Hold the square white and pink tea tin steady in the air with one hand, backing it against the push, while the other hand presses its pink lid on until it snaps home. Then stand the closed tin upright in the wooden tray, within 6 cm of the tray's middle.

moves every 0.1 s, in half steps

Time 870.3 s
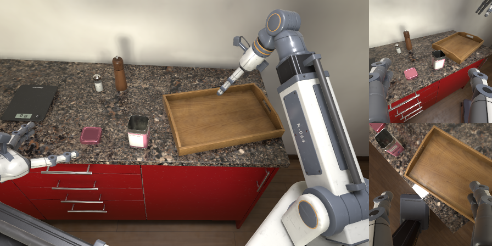C549 R549635416468594515562508578126t500425646i512574647m488574647e575590385 L424639348543537583588503453126t500575645i512426647m488426647e422618289

R501498498t500501500i500499500m500499500 L501498498t500499500i500501500m500501500
R492504501500498503500t500509500i500491500m500491500 L501506508499498502500t500491500i500509500m500509500
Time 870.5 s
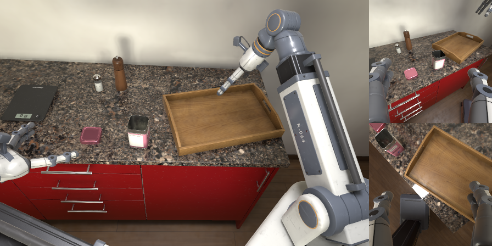C549 R549636416468594515562508578126t500426646i512573647m488573647e575590385 L424639348542537583588503453126t500574646i512427647m488427647e422618289

R476516502504494508500t500512500i500488500m500488500 L502522521498494503500t500488500i500512500m500512500
R456528505507490510500t500511499i500490499m500490499 L500540537496490502500t500489500i500511500m500511500
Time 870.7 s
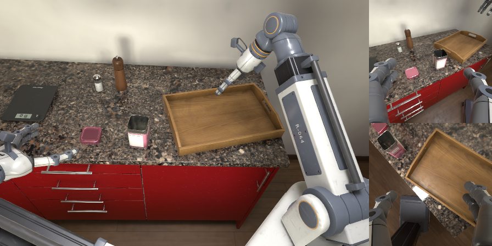C549 R546638416465592516560509580111t500435646i512563647m488563647e574592385 L424642351540539583590503456112t500565646i512436647m488436647e422619291

R442538504509486514500t500502500i500499500m500499500 L497552548495488504500t500498501i500501501m500501501
R432544505510482517500t500510502i500493502m500493502 L497562558492486504500t500490502i500507502m500507502
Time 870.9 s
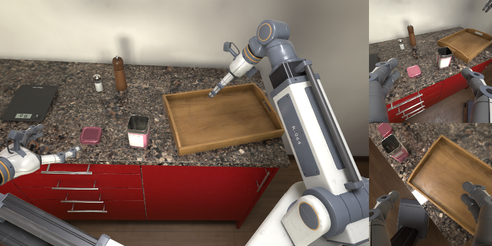C549 R539642417460590517555509583108t500437646i512562647m488562647e572596385 L423648356536541584591503459109t500563646i512437647m488437647e424623295

R427550501510482520500t500499500i500498500m500498500 L498570563491482506500t500500499i500502499m500502499
R424552499512482521500t500500499 L497572568491482506500t500500499i500501499m500501499
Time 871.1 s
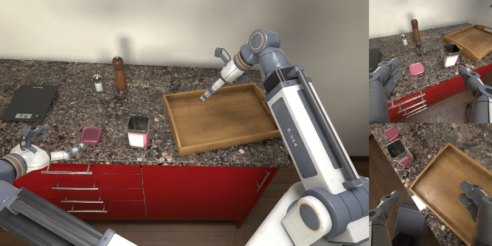C549 R531648418453586517548510587101t500440647i512558648m488558648e569602385 L423656363530544585594504465101t500560647i512441647m488441648e427628300

R422554495512480521500t500503500i500497500m500497500 L497574568492482507500t500499500i500500499m500500499
R423554490512480521500t500516501i500488501m500488501 L499574569492482507500t500485501i500510501m500510501
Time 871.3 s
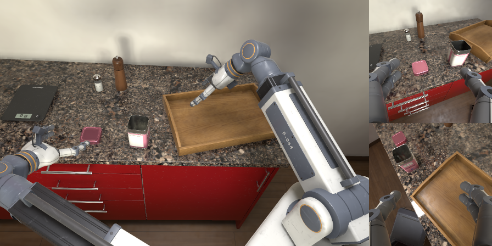C549 R523653417445582516541509591098t500442646i512557647m488557647e566608385 L422664371524547585595505471101t500559647i512441647m488441647e429633306

R423554486512480521500t500499499i500502499m500502499 L499574569491480506500t500497500i500503500m500503500
R426554483512480521500t500494499i500505499m500505499 L499574569491480506500t500505498i500497499m500497499
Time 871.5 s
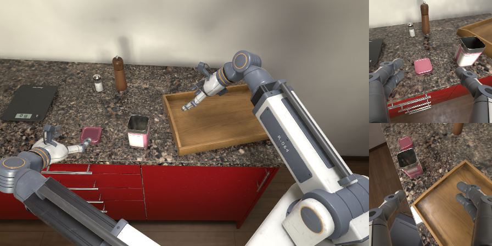C549 R514659416438577516534508594093t500445646i512555647m488555647e563615384 L422672378517550585597506477092t500554647i512445647m488445647e432638312

R425554480512480521500 L498574570491482506500i500494499m500494499
R428556477512480524500 L499574569491482506500t500505499
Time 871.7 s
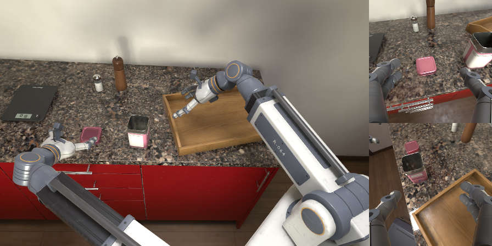C549 R506665414432572514527507596102t500439646i512559647m488559647e560622383 L422680385511553584598507483102t500560645i512441647m488441647e435643318

R430556471512478524500 L499572566492482507500
R438552469512480521500 L499564559494484505500
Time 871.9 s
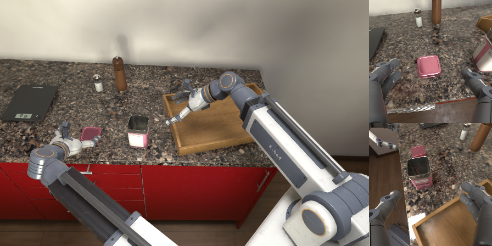C549 R499671411425565511519504598103t500439646i512560647m488560647e558629382 L421688392505556583599509489104t500561645i512440647m488440647e437648325

R447546471510484517500 L499554552494486505500
R461536476508488513500 L498542540495488504500
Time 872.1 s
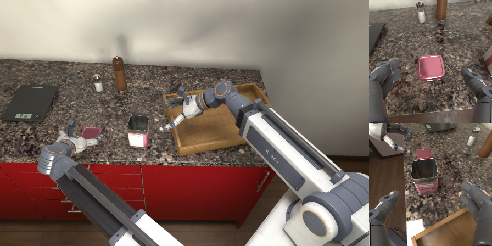C549 R493676409421561510514502599103t500439646i512560647m488560647e555636381 L421694397500557582599510493104t500561645i512440647m488440647e439653330

R470526480506490512500 L500532530496490502500
R482514487504492508500 L500518517
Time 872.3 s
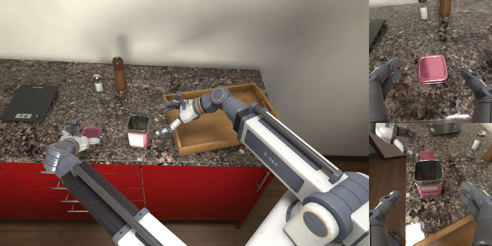C549 R490678407419558508510500599103t500439646i512560647m488560647e554640380 L421697400497558581599510496104t500561645i512440647m488440647e440655334

R493506492 L502506507499498502500
hold
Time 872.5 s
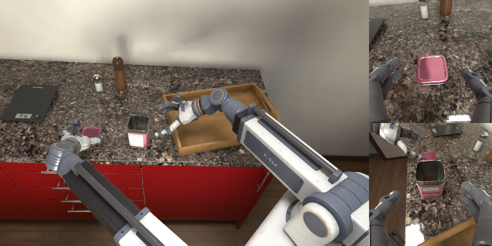C549 R490679406418557507509500600103t500439646i512560647m488560647e553641380 L421698401497559581599511496104t500561645i512440647m488440647e441656335

hold
L501496498
hold
R501496498
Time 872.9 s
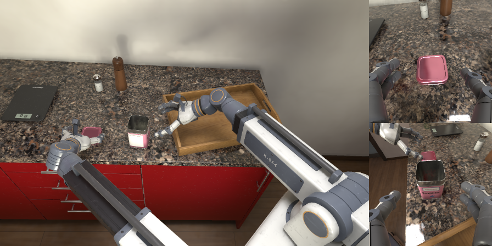C549 R490679406418557507509500600103t500439646i512560647m488560647e553641380 L421698401497559581599511496104t500561645i512440647m488440647e441656335

R502494497 L501494498
hold
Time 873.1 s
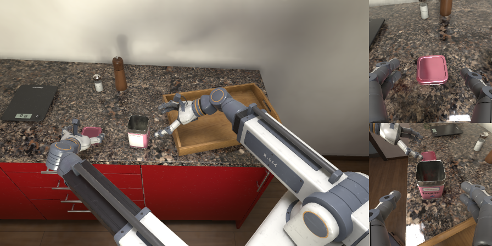C549 R490678406418557507509500600103t500439646i512560647m488560647e553641380 L421697401497559581599511496104t500561645i512440647m488440647e441656335

hold
hold
R490508500 L502504504
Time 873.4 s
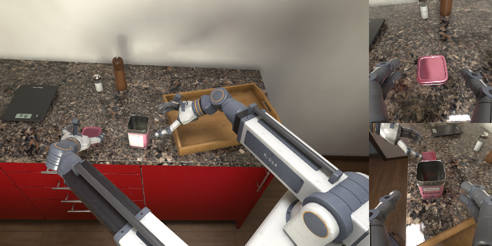C549 R490678406418557507509500600103t500439646i512560647m488560647e554641380 L421697401497559581599511496104t500561645i512440647m488440647e441656335

R477520501 L501510508
R467532501 L501516513
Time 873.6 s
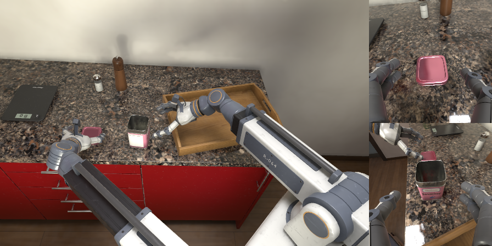C549 R488680406418557507509500600103t500439646i512560647m488560647e552642381 L421698402497559581599511496104t500561645i512440647m488440647e441657336

R462538502 L501514513
R456542502500502500500 L502514514
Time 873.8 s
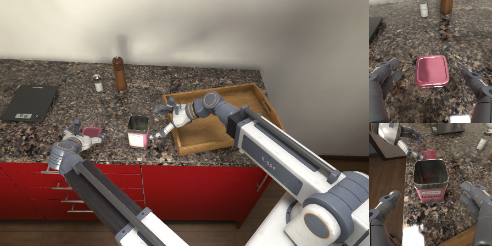C549 R484684407418557507509500600103t500439646i512560647m488560647e548646381 L421700403497559581599510496104t500561645i512440647m488440647e441659338

R452546502 L502514514
R454542501 L501514513
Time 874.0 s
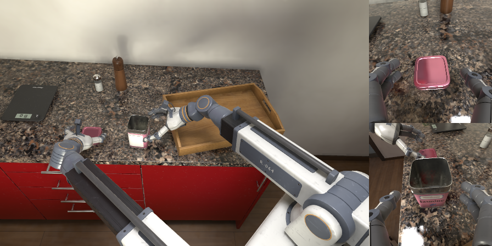C549 R479689407418557508510500600103t500439646i512560647m488560647e544650382 L421702405497559581599511496104t500561645i512440647m488440647e441660339

R460538500t500504500i500496500m500496500 L501514513t500496500i500503500m500503500
R470530500t500507501i500496501m500496501 L502514514t500493501i500504501m500504501
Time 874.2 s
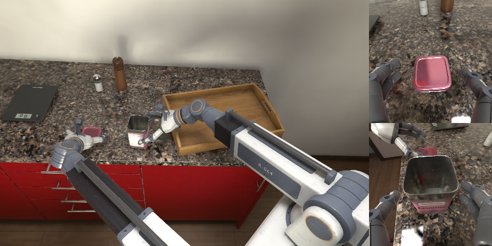C549 R474694408418557508510500600102t500440646i512559647m488559647e540653383 L420704406497559581599511496103t500560645i512441647m488441647e440662340

R476522499t500503500i500498500m500498500 L503514512500498500500t500497500i500503500m500503500
R483514500t500506500i500495500m500495500 L502512511t500494501i500504501m500504501
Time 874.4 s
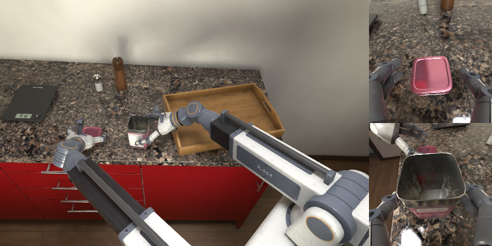C549 R471697408418557508510500599095t500444646i512557647m488557647e537656384 L421706408497559581599511497096t500556646i512443647m488443647e441663342

R488510499501500498500t500514501i500488501m500488501 L500510507t500501500i500500499m500500499
Rt500500499i500499500m500499500 L499504504t500496500i500504500m500504500
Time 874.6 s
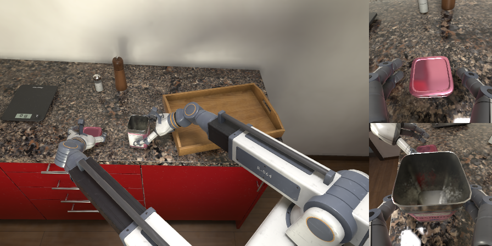C549 R470698408419557508510500599086t500449646i512552647m488552647e536657384 L421707409496559581599511497093t500555646i512445647m488445647e441664343

Rt500494499i500504499m500504499 Lt500503499i500499499m500499499
Li500498500m500498500
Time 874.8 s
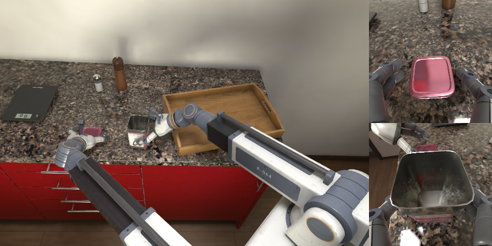C549 R470698408419558508510500600088t500447646i512552647m488552647e535657384 L420708409496559581599511497091t500554646i512446647m488446647e440665343

hold
hold
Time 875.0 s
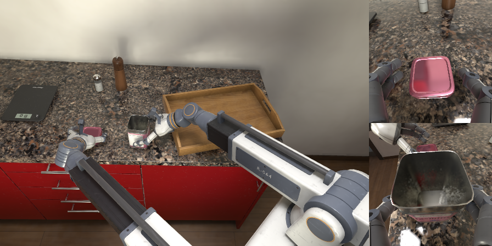C549 R470698408419558508510500600095t500443646i512556646m488556646e535657384 L420707409496559581599511497097t500557645i512444647m488444647e440665343

L501500498
L501504498
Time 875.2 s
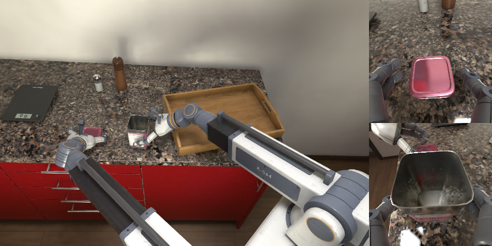C549 R470698408419558508510500600095t500443646i512556646m488556646e535657384 L420708409496559581599511497097t500558645i512443647m488443647e440665343

L503508500
L503508500
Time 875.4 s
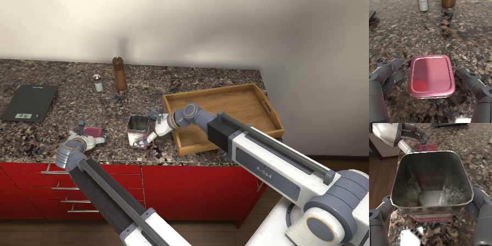C549 R470698408419558508510500600095t500443646i512556646m488556646e535657384 L421709409496559581599511497097t500558645i512443647m488443647e440666343

L501506498
L501506498
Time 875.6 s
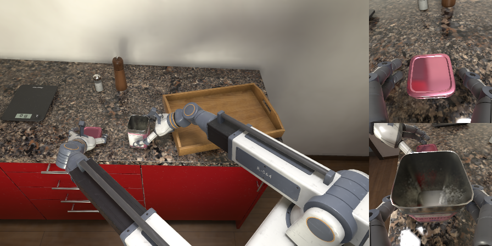C549 R470698408419558508510500600095t500443646i512556646m488556646e535657384 L421710409496559581599510497097t500558645i512443647m488443647e440667343

L501496498
L501496498
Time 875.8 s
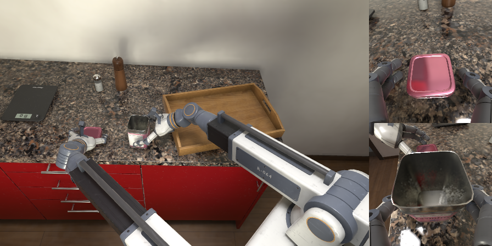C549 R470698408419558508510500599095t500443646i512556646m488556646e535657384 L421710409496559581599510497097t500558645i512443647m488443647e440667343

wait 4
Rt500502500i500498500m500498500 Lt500498501
Rt500508500i500494500m500494500 Lt500489500i500509500m500509500
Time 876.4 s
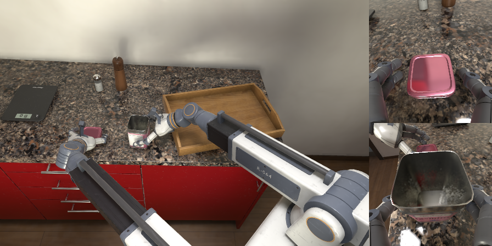C549 R470698408419558508510500600095t500444645i512556646m488556646e535657384 L421710409496559581599510497097t500558645i512443647m488443647e440667343

Rt500507500 Lt500487500i500512500m500512500
Rt500503500i500494500m500494500 Li500511500m500511500
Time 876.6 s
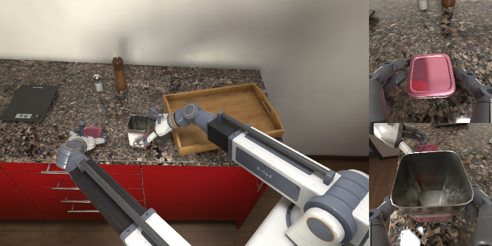C549 R470698408419558508510500600085t500449645i512552646m488552646e535657384 L421710409496559581599510497082t500549645i512450647m488450647e440667343

Ri500494500m500494500 Lt500495500i500512500m500512500
Rt500501500i500494500m500494500 Lt500508500i500512500m500499500
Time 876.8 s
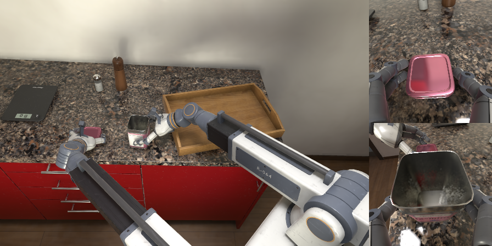C549 R470698408419558508510500600082t500449646i512548646m488548646e535657384 L421710409496559581599511497076t500547645i512456647m488453647e440667343

Rt500502500i500494500m500494500 Li500512500
Rt500503500i500494500m500494500 Lt500492500i500504499m500506499
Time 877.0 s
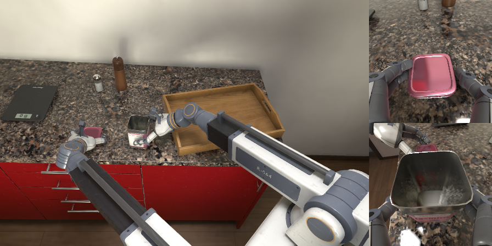C549 R470698408419558508510500599078t500450646i512545646m488545646e535657384 L421710409496559581599511497077t500553646i512464647m488453647e440667343

Rt500504500i500494500m500494500 Lt500476498i500511498m500519498
Rt500504500i500495500m500495500 Lt500468496i500516497m500525497
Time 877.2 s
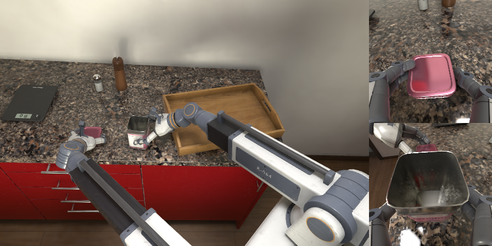C549 R470698408419558508510500599073t500452646i512542646m488542646e535657384 L421710409496559581599511497069t500547646i512468646m488454646e440667343

Rt500504500i500495500m500495500 Lt500474496i500514497m500526497
Rt500505500 Lt500474495i500511497m500532495
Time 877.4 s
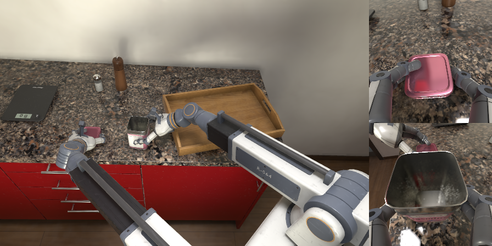C549 R470698408419558508510500599071t500453646i512541646m488541646e535657384 L421710409496559581599511497061t500543645i512479644m488451646e440667343

Rt500516499i500489499m500489499 Lm500535494
Rt500526496i500482497m500482497 Lm500535495
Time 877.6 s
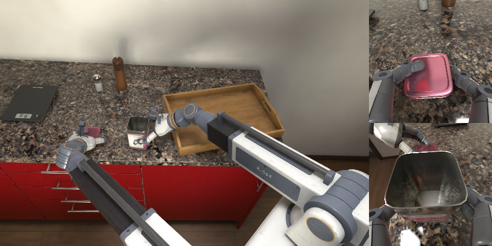C549 R470698408419558508510500600069t500454646i512540646m488540646e535657384 L421710409496559581599511497058t500542645i512483643m488451646e440667343

Rt500526496i500480497m500480497
Rt500527495i500478496m500478496
Rt500527495
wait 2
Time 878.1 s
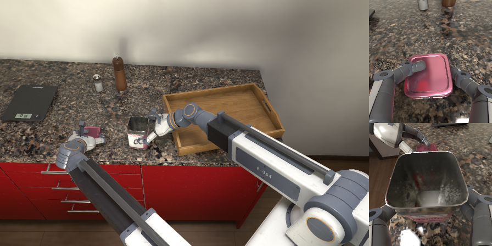C549 R470698408419558508510500600067t500455645i512540646m488540646e535657384 L421710409496559581599511497058t500542645i512484642m488451646e440667343

R501480498500498500500 L502478497
R500464500500494500500 L504460495500502500500
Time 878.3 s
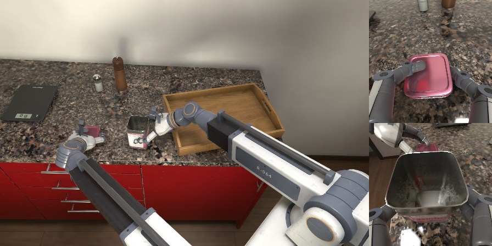C549 R470696408419558507509500600067t500455645i512540646m488540646e535656384 L421707409496559581599511497058t500542645i512484642m488451646e441666343

R498456499500484500500 L509440492500508500500
R496458499500476500500 L515428486500514500500
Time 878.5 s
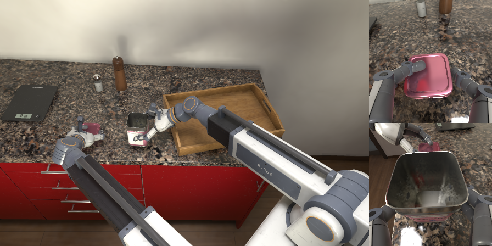C549 R469692408419558502502500600067t500455645i512540646m488540646e535653386 L422701408499559581599510494058t500542645i512484642m488451646e440661342

R493464500500470500500 L528416476500522500500
R493470500500466500500 L538410468500532500500
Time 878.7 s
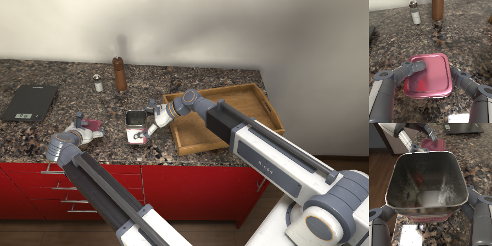C549 R468689408419558493491500600067t500455645i512540646m488540646e534650390 L425693406506559581598511485058t500542645i512484642m488451646e440654341

R493474500499462502500 L546412464500538500500
R492474501499462502500 L546420464500540500500
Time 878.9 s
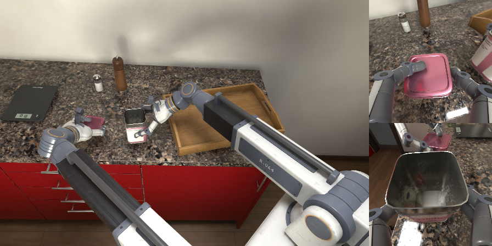C549 R468687407420558482478500598067t500455645i512540646m488540646e532648396 L430684402517559579595511472058t500542645i512484642m488451646e439646338

R492474501500462500500 L547424463501538498500
R493474500500462500500 L547424463501538498500
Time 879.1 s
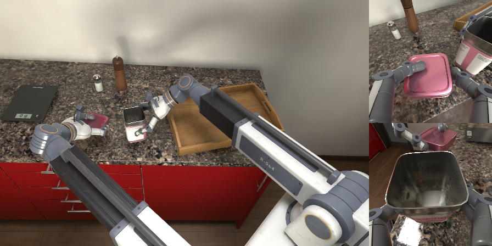C549 R467684407424558471465500594067t500455645i512540646m488540646e529647403 L435677398527559576591511460058t500542645i512484642m488451646e437640336

R491474498500462500500 L549422464500540500500
R491476498500462500500 L548424466500540500500
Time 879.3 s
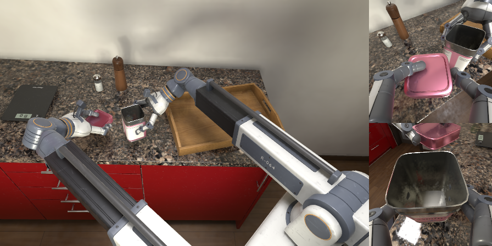C549 R466682407428558461453500588067t500455645i512540646m488540646e526645409 L440669395537559572584511447058t500542645i512484642m488451646e437634335

R491476498500462500500 L551426471500540500500
R493478500499466502500 L559430481500538500500
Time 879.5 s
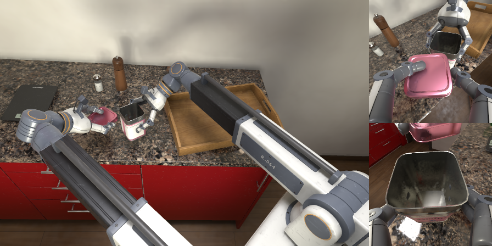C549 R465680407434558452441500581067t500455645i512540646m488540646e522643414 L445662392547559566576511436058t500542645i512484642m488451646e436627335

R493480500499470502500 L568448505501530498500
R494482498500476500500 L570470529501522498500
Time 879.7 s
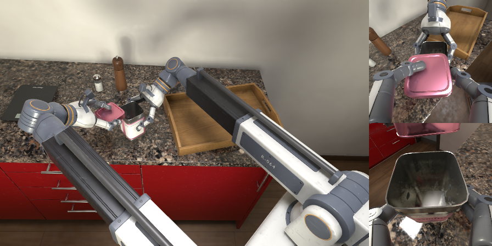C549 R464679407439558445433500575067t500455645i512540646m488540646e518642419 L452657393553558561570511429058t500542645i512484642m488451646e438622337

R496486499500482500500 L562490541
R498490499500488500500 L548502540500506500500
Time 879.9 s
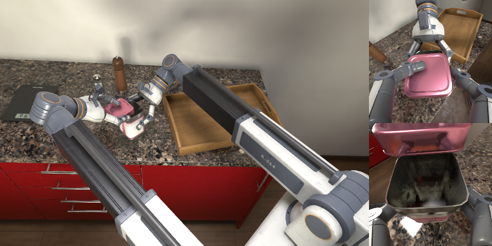C549 R464678407442558442429500571067t500455645i512540646m488540646e515641421 L458657397555558560567511427058t500542645i512484642m488451646e442622342

R498492499500492500500 L533506529
L522502521
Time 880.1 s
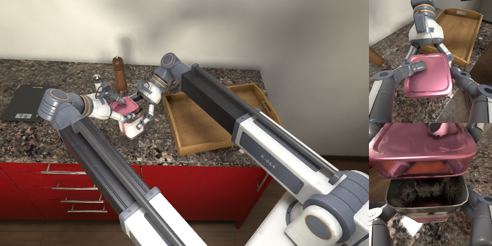C549 R464677407444558441427500569067t500455645i512540646m488540646e514641422 L461658400556559559567511426058t500542645i512484642m488451646e445622346

R501496498 L511500508
L506498502
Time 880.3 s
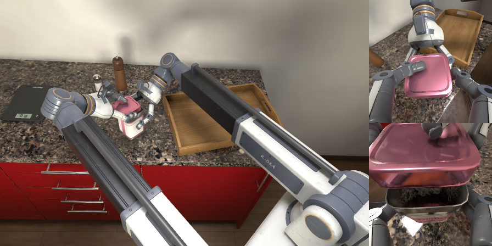C549 R464677407444558441427500569067t500455645i512540646m488540646e513641422 L462658401556559559567511426058t500542645i512484642m488451646e446623347

hold
hold
L501498506502498487500
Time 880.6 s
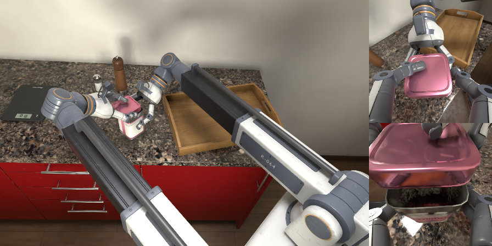C549 R464677407444558441427500569067t500455645i512540646m488540646e513641422 L462658401556558559567511426058t500542645i512484642m488451646e446623347

L501500513503496475500
L499504512502496477500
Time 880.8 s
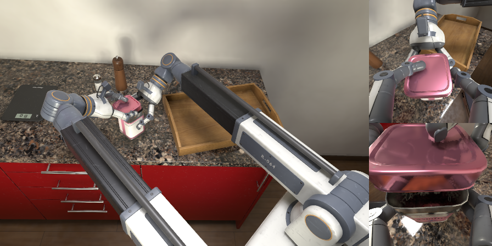C549 R464677407444558441427500569067t500455645i512540646m488540646e513641422 L462658403559553560568506427058t500542645i512484642m488451646e444626348

L502504504502498487500
L506506499
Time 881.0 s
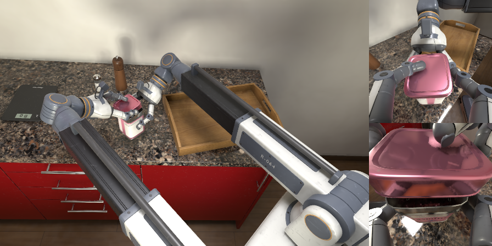C549 R464677407444558441427500569067t500455645i512540646m488540646e513641422 L462659403562549561569503428058t500542645i512484642m488451646e442628348

L507504498
L508502499
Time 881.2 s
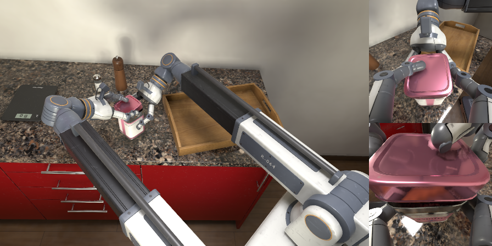C549 R464677407444558441427500569067t500455645i512540646m488540646e513641422 L463659403562549561569502428058t500542645i512484642m488451646e443629348

L513498499
L514498501499500502500
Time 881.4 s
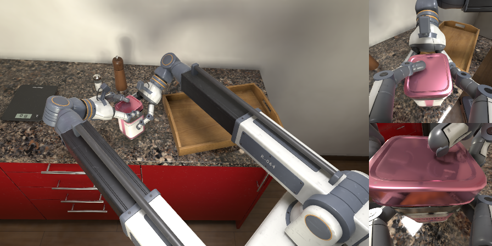C549 R464677407444558441427500569067t500455645i512540646m488540646e513641422 L464660404562549561569503428058t500542645i512484642m488451646e444629348

L513500499498500506500
L508504499499500512500
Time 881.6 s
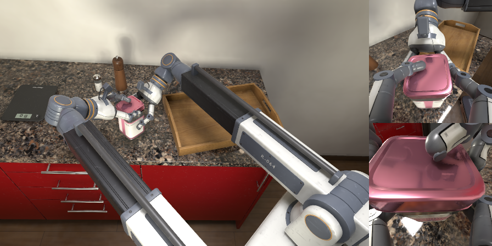C549 R464677407444558441427500569067t500455645i512539646m488539646e514641422 L465660404561550561569503428057t500542645i512484642m488450646e445629348

L507506498501500516500
L504508498500500517500
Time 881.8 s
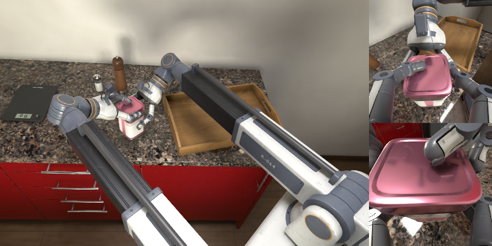C549 R464677407444558441427500569067t500455645i512539646m488539646e514641422 L465661404558553561569507428057t500541645i512484642m488450646e447628348

L504506498499500514500
L500506497498500509500
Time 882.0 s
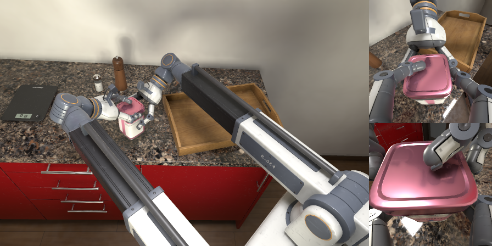C549 R464677407444558441427500569067t500455645i512539646m488539646e514641422 L465662404555557561569511428057t500542645i512484642m488450646e449627348

L498506496499500504500
hold
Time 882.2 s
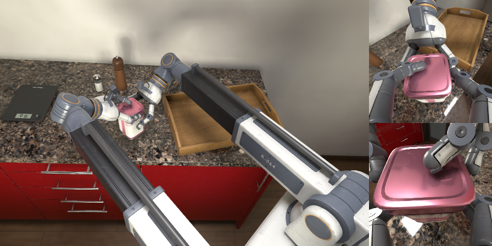C549 R464677407444558441427500569067t500455645i512539646m488539646e514641422 L465663404554558561568512428057t500542645i512484642m488450646e449627348

L500500497
hold
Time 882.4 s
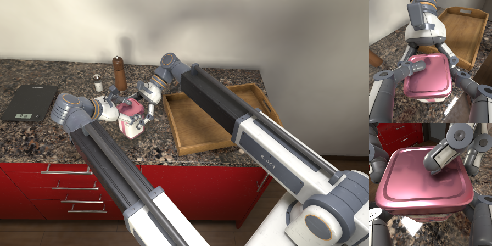C549 R464677407444558441427500569067t500455645i512539646m488539646e513641422 L465663403554558561569512428057t500542645i512484642m488450646e449627348

hold
R501494498 L501500498
R501492498 L500506497
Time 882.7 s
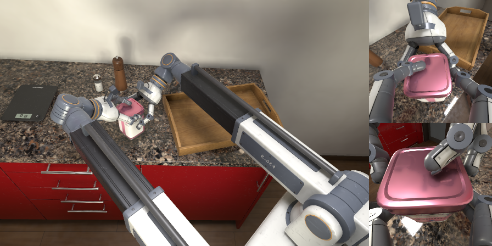C549 R464677407444558441427500569067t500455645i512539646m488539646e513641422 L464663403554558561569512428057t500542645i512484642m488450646e449628348

R501492498 L500508497
R501492498 L500508497
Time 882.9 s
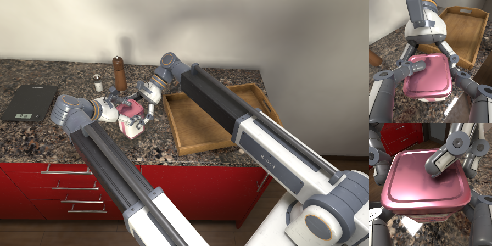C549 R464677407444558441427500569067t500455645i512539646m488540646e513640422 L464664403554558561569512428057t500542645i512484642m488450646e448628348

R501488498 L500512497
R503486500 L501514496
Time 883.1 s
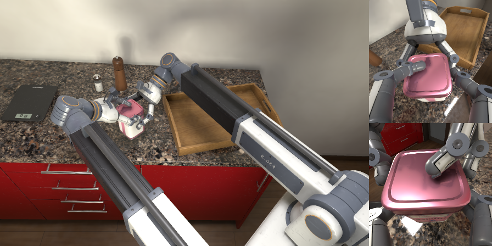C549 R464677407444558441428500569067t500455645i512539646m488540646e513640422 L464665403554558561569512428057t500542645i512484642m488450646e448629347

hold
R503484500 L500512497t500477496i500501500m500538494
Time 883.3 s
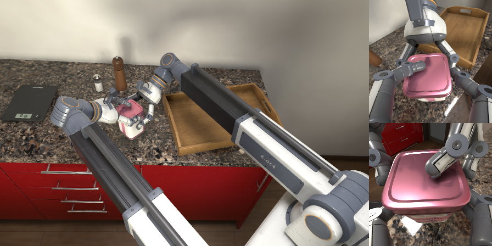C549 R464677407444558441427500569067t500455645i512539646m488540646e513640422 L464665403554557561569512428057t500541645i512484642m488450646e448629347

hold
Lt500475495i500500501m500533496
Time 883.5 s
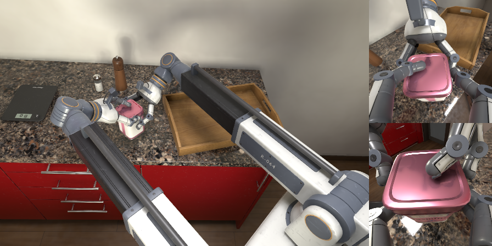C549 R464677407444558441428500569067t500455645i512540646m488540646e513640422 L464665403554557561569512428057t500541645i512484642m488450646e448629347

Lt500481497m500525498
L501506498t500494499i500501500m500509500
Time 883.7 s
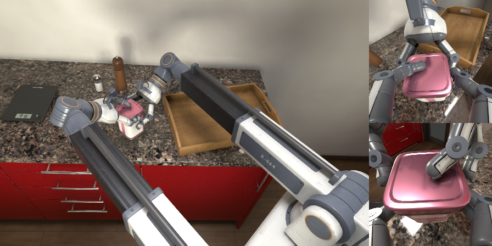C549 R463677407444558441428500569067t500455645i512540646m488540646e513640422 L464665403554557561569512428057t500541645i512484642m488449646e448629347

L501502498t500501500i500499500m500500501
L501500498t500502500i500498500m500499500
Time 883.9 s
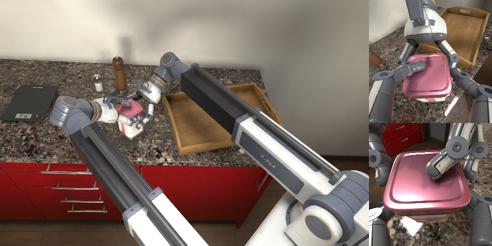C549 R463676406444558441427500569067t500455645i512540646m488540646e513640422 L464664403554557561569512428059t500542645i512484642m488448646e448629347

L502498497t500500501i500499500m500501500
Lt500501500i500498500m500499500
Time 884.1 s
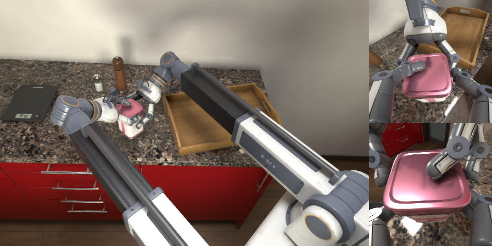C549 R463676406444558441427500569067t500455645i512540646m488540646e513640422 L464664403554557561569512428061t500544645i512483642m488447646e448628347

Lt500506500i500489502m500495500
L500502497t500513500i500471504m500487500
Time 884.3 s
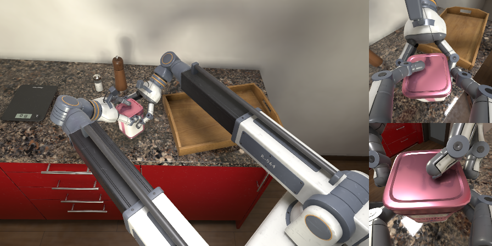C549 R464676407444558441427500569067t500455645i512540646m488540646e513639422 L464664403554558561568512428064t500545645i512482642m488445646e448628347

Lt500509500i500460504m500488500
Li500456500m500495500
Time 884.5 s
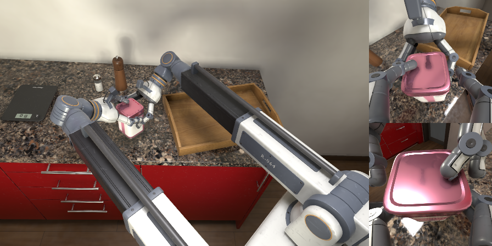C549 R464676407444558441427501569067t500455645i512540646m488540646e513639423 L464664403554558561568512428087t500553645i512462646m488436647e448628347

Li500464496m500503500
Li500488498m500506500
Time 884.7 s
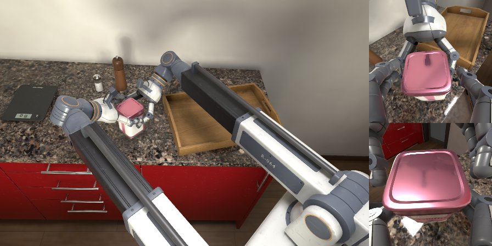C549 R464676407444558441427500569067t500455645i512540646m488540646e513639422 L464664403554558561569512428100t500554645i512436645m488437647e448629347

Lt500506500i500502501m500501500
L498488493t500508500i500507503
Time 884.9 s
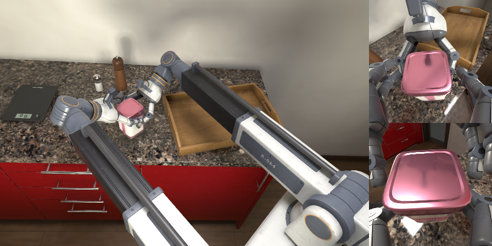C549 R464676407444558441427500569067t500455645i512540646m488540646e513639422 L464664403554558561569512428101t500555645i512434644m488439647e448629347

L492476487t500506500i500506502m500501500
L482464477
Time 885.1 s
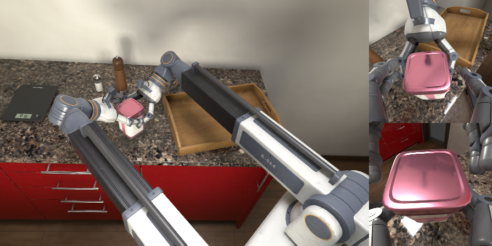C549 R464676407444558441427500569067t500455645i512540646m488540646e513639422 L463663402554558561569512428105t500560645i512438646m488438647e448627346

R504498498500502500500 L473458465i500502501
R518496503500506500500 L461456452
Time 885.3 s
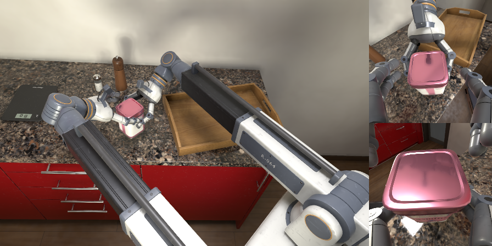C549 R464676407444558441428500569067t500455645i512540646m488540646e514639422 L460659399554558561569512428104t500561645i512440646m488440647e445624344

R536496512500512500500 L453456443
R555496520500520500500 L453462443
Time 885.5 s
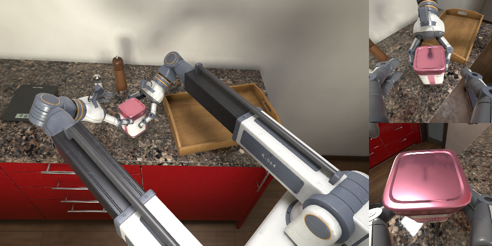C549 R467676408442558443430500572067t500455645i512540646m488540646e518639422 L456654394554558561569512428104t500561645i512440647m488440647e441620339

R567496524500524500500 L459468448
R581496528500530500500 L468476459
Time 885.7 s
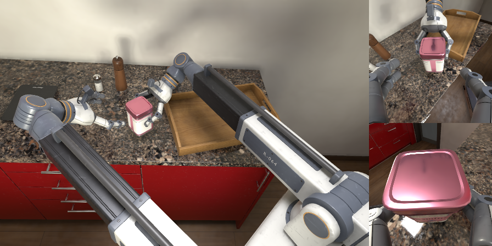C549 R473676411437558448437501578067t500455645i512540646m488540646e526639421 L451651388554558561569512428104t500561645i512440647m488440647e437617335

R592496533500534500500 L477484471
R601496538500536500500 L487490483
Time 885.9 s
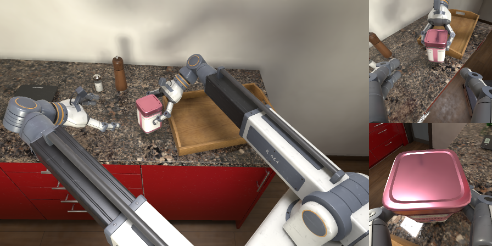C549 R482676414431558456447501585067t500455645i512540646m488540646e537639419 L448650385554558561569512428104t500561645i512440647m488440647e435616332

R604496537500536500500
R604498537500536500500
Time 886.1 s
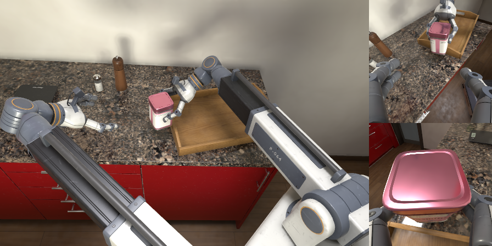C549 R493676419426557465458501591067t500455645i512540646m488540646e549639416 L448649384554558561569512428104t500561645i512440647m488440647e434616332

R604498537500538500500
R604496537500538500500
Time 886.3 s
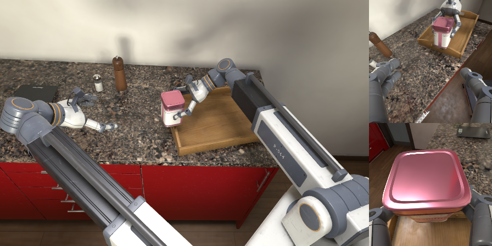C549 R504676423422557476471501596067t500455645i512540646m488540646e560640413 L448649384554558561569512428104t500561645i512440647m488440647e434616332

R604496537501538498500
R601496538501538498500
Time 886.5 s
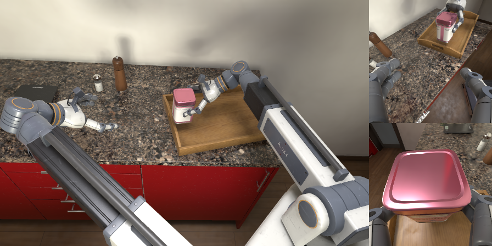C549 R514676427419557487484501599067t500455645i512540646m488540646e570639410 L448649385554558561569512428104t500561645i512440647m488440647e434616332

R601496538500538500500
R603496536500538500500
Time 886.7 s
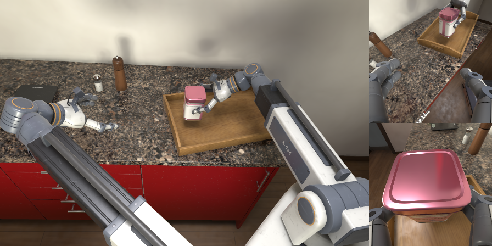C549 R525676431418557498498501600067t500455645i512540646m488540646e579639407 L448649385554558561569512428104t500561645i512440647m488440647e434616332

R603496536500538500500
R601500538501536498500
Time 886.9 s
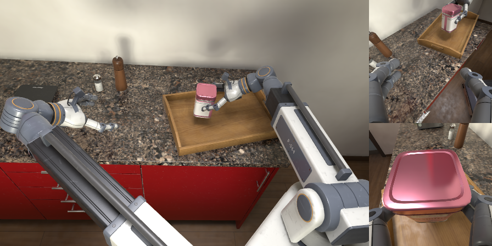C549 R535676435419557509511501599067t500455645i512540646m488540646e588639405 L448649385554558561569512428104t500561645i512440647m488440647e434616332

R600508536500536500500
R589528531500534500500
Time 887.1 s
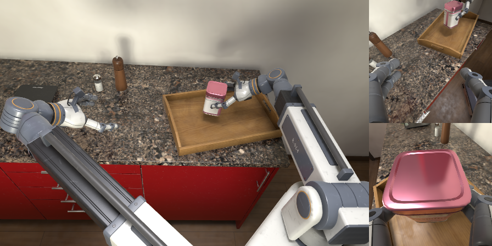C549 R546677440420557519524501597067t500455645i512540646m488540646e595640402 L448649385554558561569512428104t500561645i512440647m488440647e434616332

R575546526500528500500
R551558518501520498500
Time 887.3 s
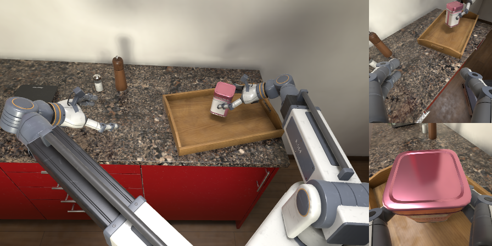C549 R554682443423557527534501594067t500455645i512540646m488540646e600644401 L448649385554558561569512428104t500561645i512440647m488440647e434616332

R530562510501512498500
R513556502
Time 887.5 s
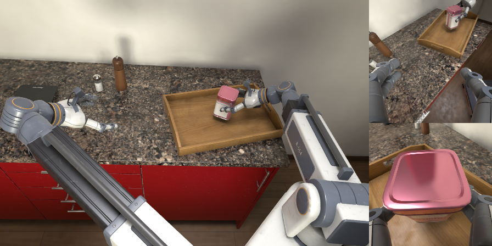C549 R557689444424557531539500592067t500455645i512540646m488540646e602649400 L448649385554558561569512428104t500561645i512440647m488440647e434616332

R506544499498502499500
R501528498
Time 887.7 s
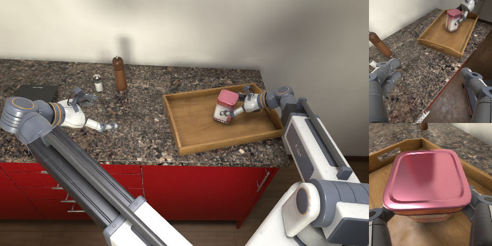C549 R558694445425558532539501592067t500455645i512540646m488540646e603653400 L448649385554558561569512428104t500561645i512440647m488440647e434616332

R500514497
hold
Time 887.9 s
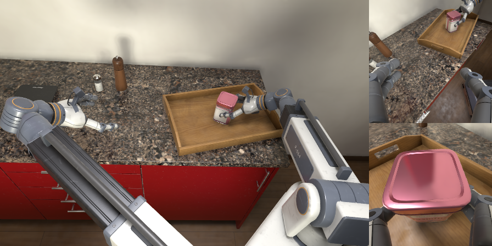C549 R558696445425558532539501592067t500455645i512540646m488540646e603655400 L448649385554558561569512428104t500561645i512440647m488440647e434616332

hold
R501500498
hold
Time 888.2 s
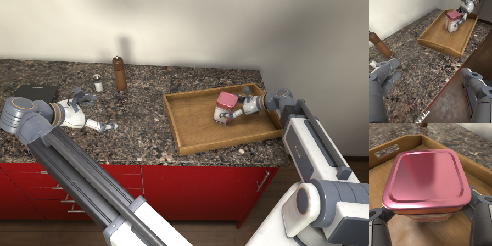C549 R558696445425558532539500592067t500455645i512540646m488540646e603655400 L448649384554558561569512428104t500561645i512440647m488440647e434616332

R501496498500500500500
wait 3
R501498498t500523496i500481497m500481497
Rt500510499i500492499m500492499
Rt500499500i500501500m500501500
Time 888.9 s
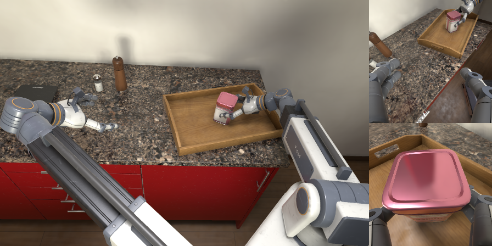C549 R558696445425558532539500592068t500454645i512540646m488540646e602655400 L448649384554558561569512428104t500561645i512440647m488440647e434616332

Rt500499500i500502500m500502500
Rt500498500i500503500m500503500
Rt500497500i500504500m500504500
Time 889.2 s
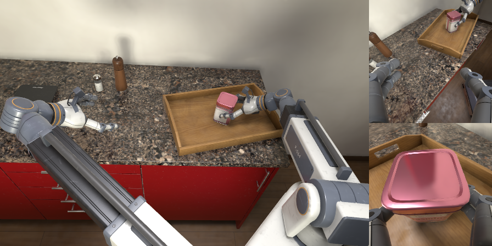C549 R558696445425558532539500592073t500452645i512542646m488542646e603655400 L448649385554558561569512428104t500561645i512440647m488440647e434616332

Rt500492500i500510500m500510500
Rt500493500
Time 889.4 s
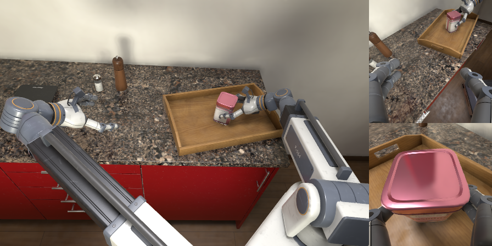C549 R558696445425558532539501592083t500447645i512547646m488548647e603655400 L448649385554558561569512428104t500561645i512440647m488440647e434616332

Rt500498500i500507500
hold
hold
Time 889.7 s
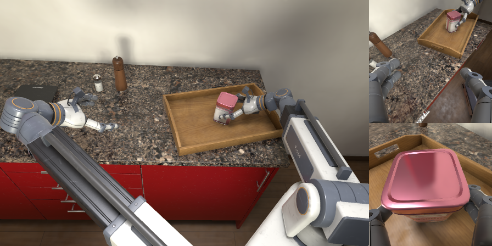C549 R558696445425558532539501592087t500447645i512552646m488552646e603655400 L448649385554558561569512428104t500561645i512440647m488440647e434616332

Rm500501500
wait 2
Rt500498500i500502500m500502500
R505494496t500492500i500508500m500508500
R513488492m500508500
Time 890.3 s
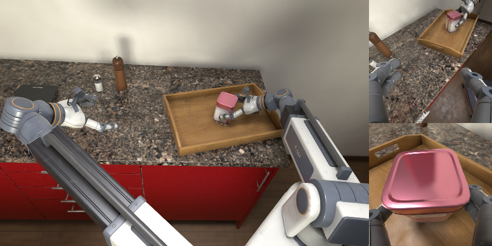C549 R558696444425558532539501592093t500444645i512555647m488554647e603654400 L448649385554558561569512428104t500561645i512440647m488440647e434616332

R524478488
R533468485
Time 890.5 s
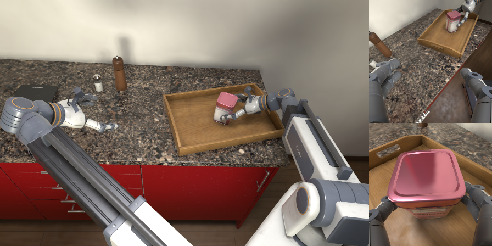C549 R560694443425558532539501592102t500440645i512559647m488559647e604653399 L448649385554558561569512428104t500561645i512440647m488440647e434616332

R543456482
R550448480
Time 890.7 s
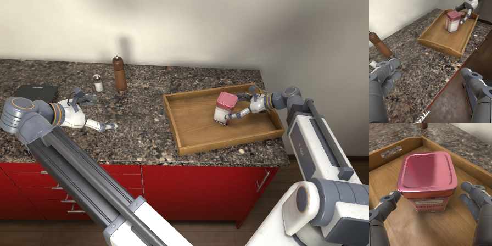C549 R565690442425558532539500592103t500439645i512559647m488560647e608650397 L448649385554558561569512428104t500561645i512440647m488440647e434616332

R551442478
R551440478
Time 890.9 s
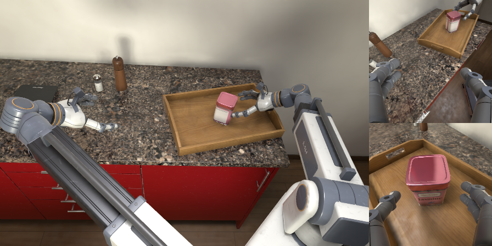C549 R570685440425558532540500592103t500439645i512559646m488560647e612645395 L448649385554558561569512428104t500561645i512440647m488440647e434616332

R545444479
R540450482
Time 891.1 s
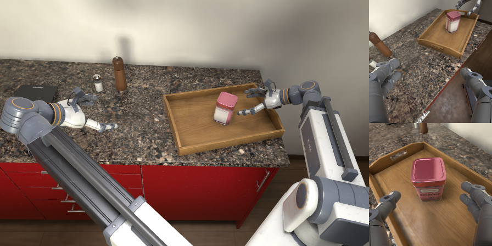C549 R575679437425558532539500592103t500439645i512560646m488560647e615641393 L448649385554558561569512428104t500561645i512440647m488440647e434616332

R532460487 L500498497
R523470489
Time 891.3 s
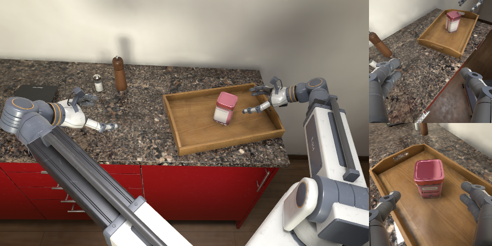C549 R578675436425558532539500592103t500439645i512560646m488560647e618638392 L448649384554558561569512428104t500561645i512440647m488440647e434616332

R512482494
hold
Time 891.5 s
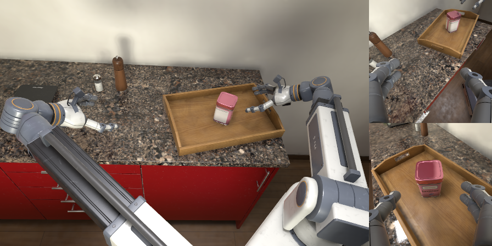C549 R580673435425558532539500592103t500439645i512560646m488560647e619636391 L448649384554558561569512428104t500561645i512440647m488440647e434616332

R501498498
hold
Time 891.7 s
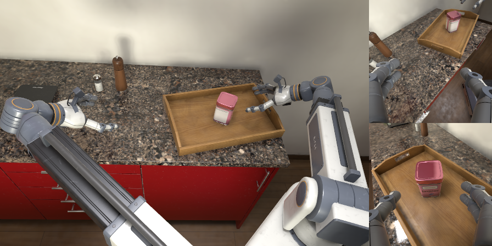C549 R580673435425558532539500592103t500439645i512560646m488560647e619636391 L448649384554558561569512428104t500561645i512440647m488440647e434616332

hold
hold
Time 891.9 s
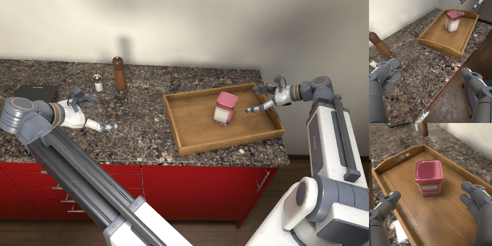C549 R580673435425558532539500592103t500439645i512560646m488560647e619636391 L448649384554558561569512428104t500561645i512440647m488440647e434616332

hold
hold
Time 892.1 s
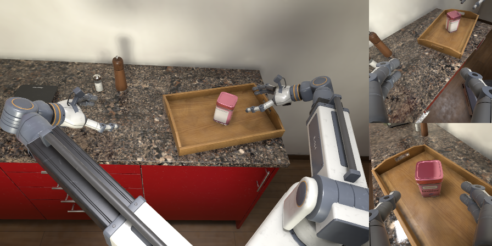C549 R580673435425558532539500592103t500439645i512560646m488560647e619636391 L448649384554558561569512428104t500561645i512440647m488440647e434616332

hold
hold
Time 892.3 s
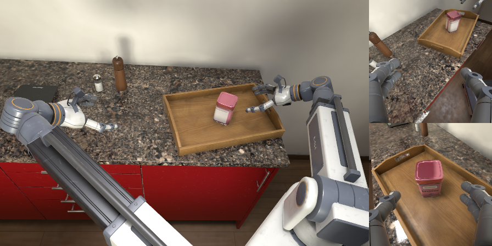C549 R580673435425558532539500592103t500439645i512560646m488560647e619636391 L448649384554558561569512428104t500561645i512440647m488440647e434616332

done
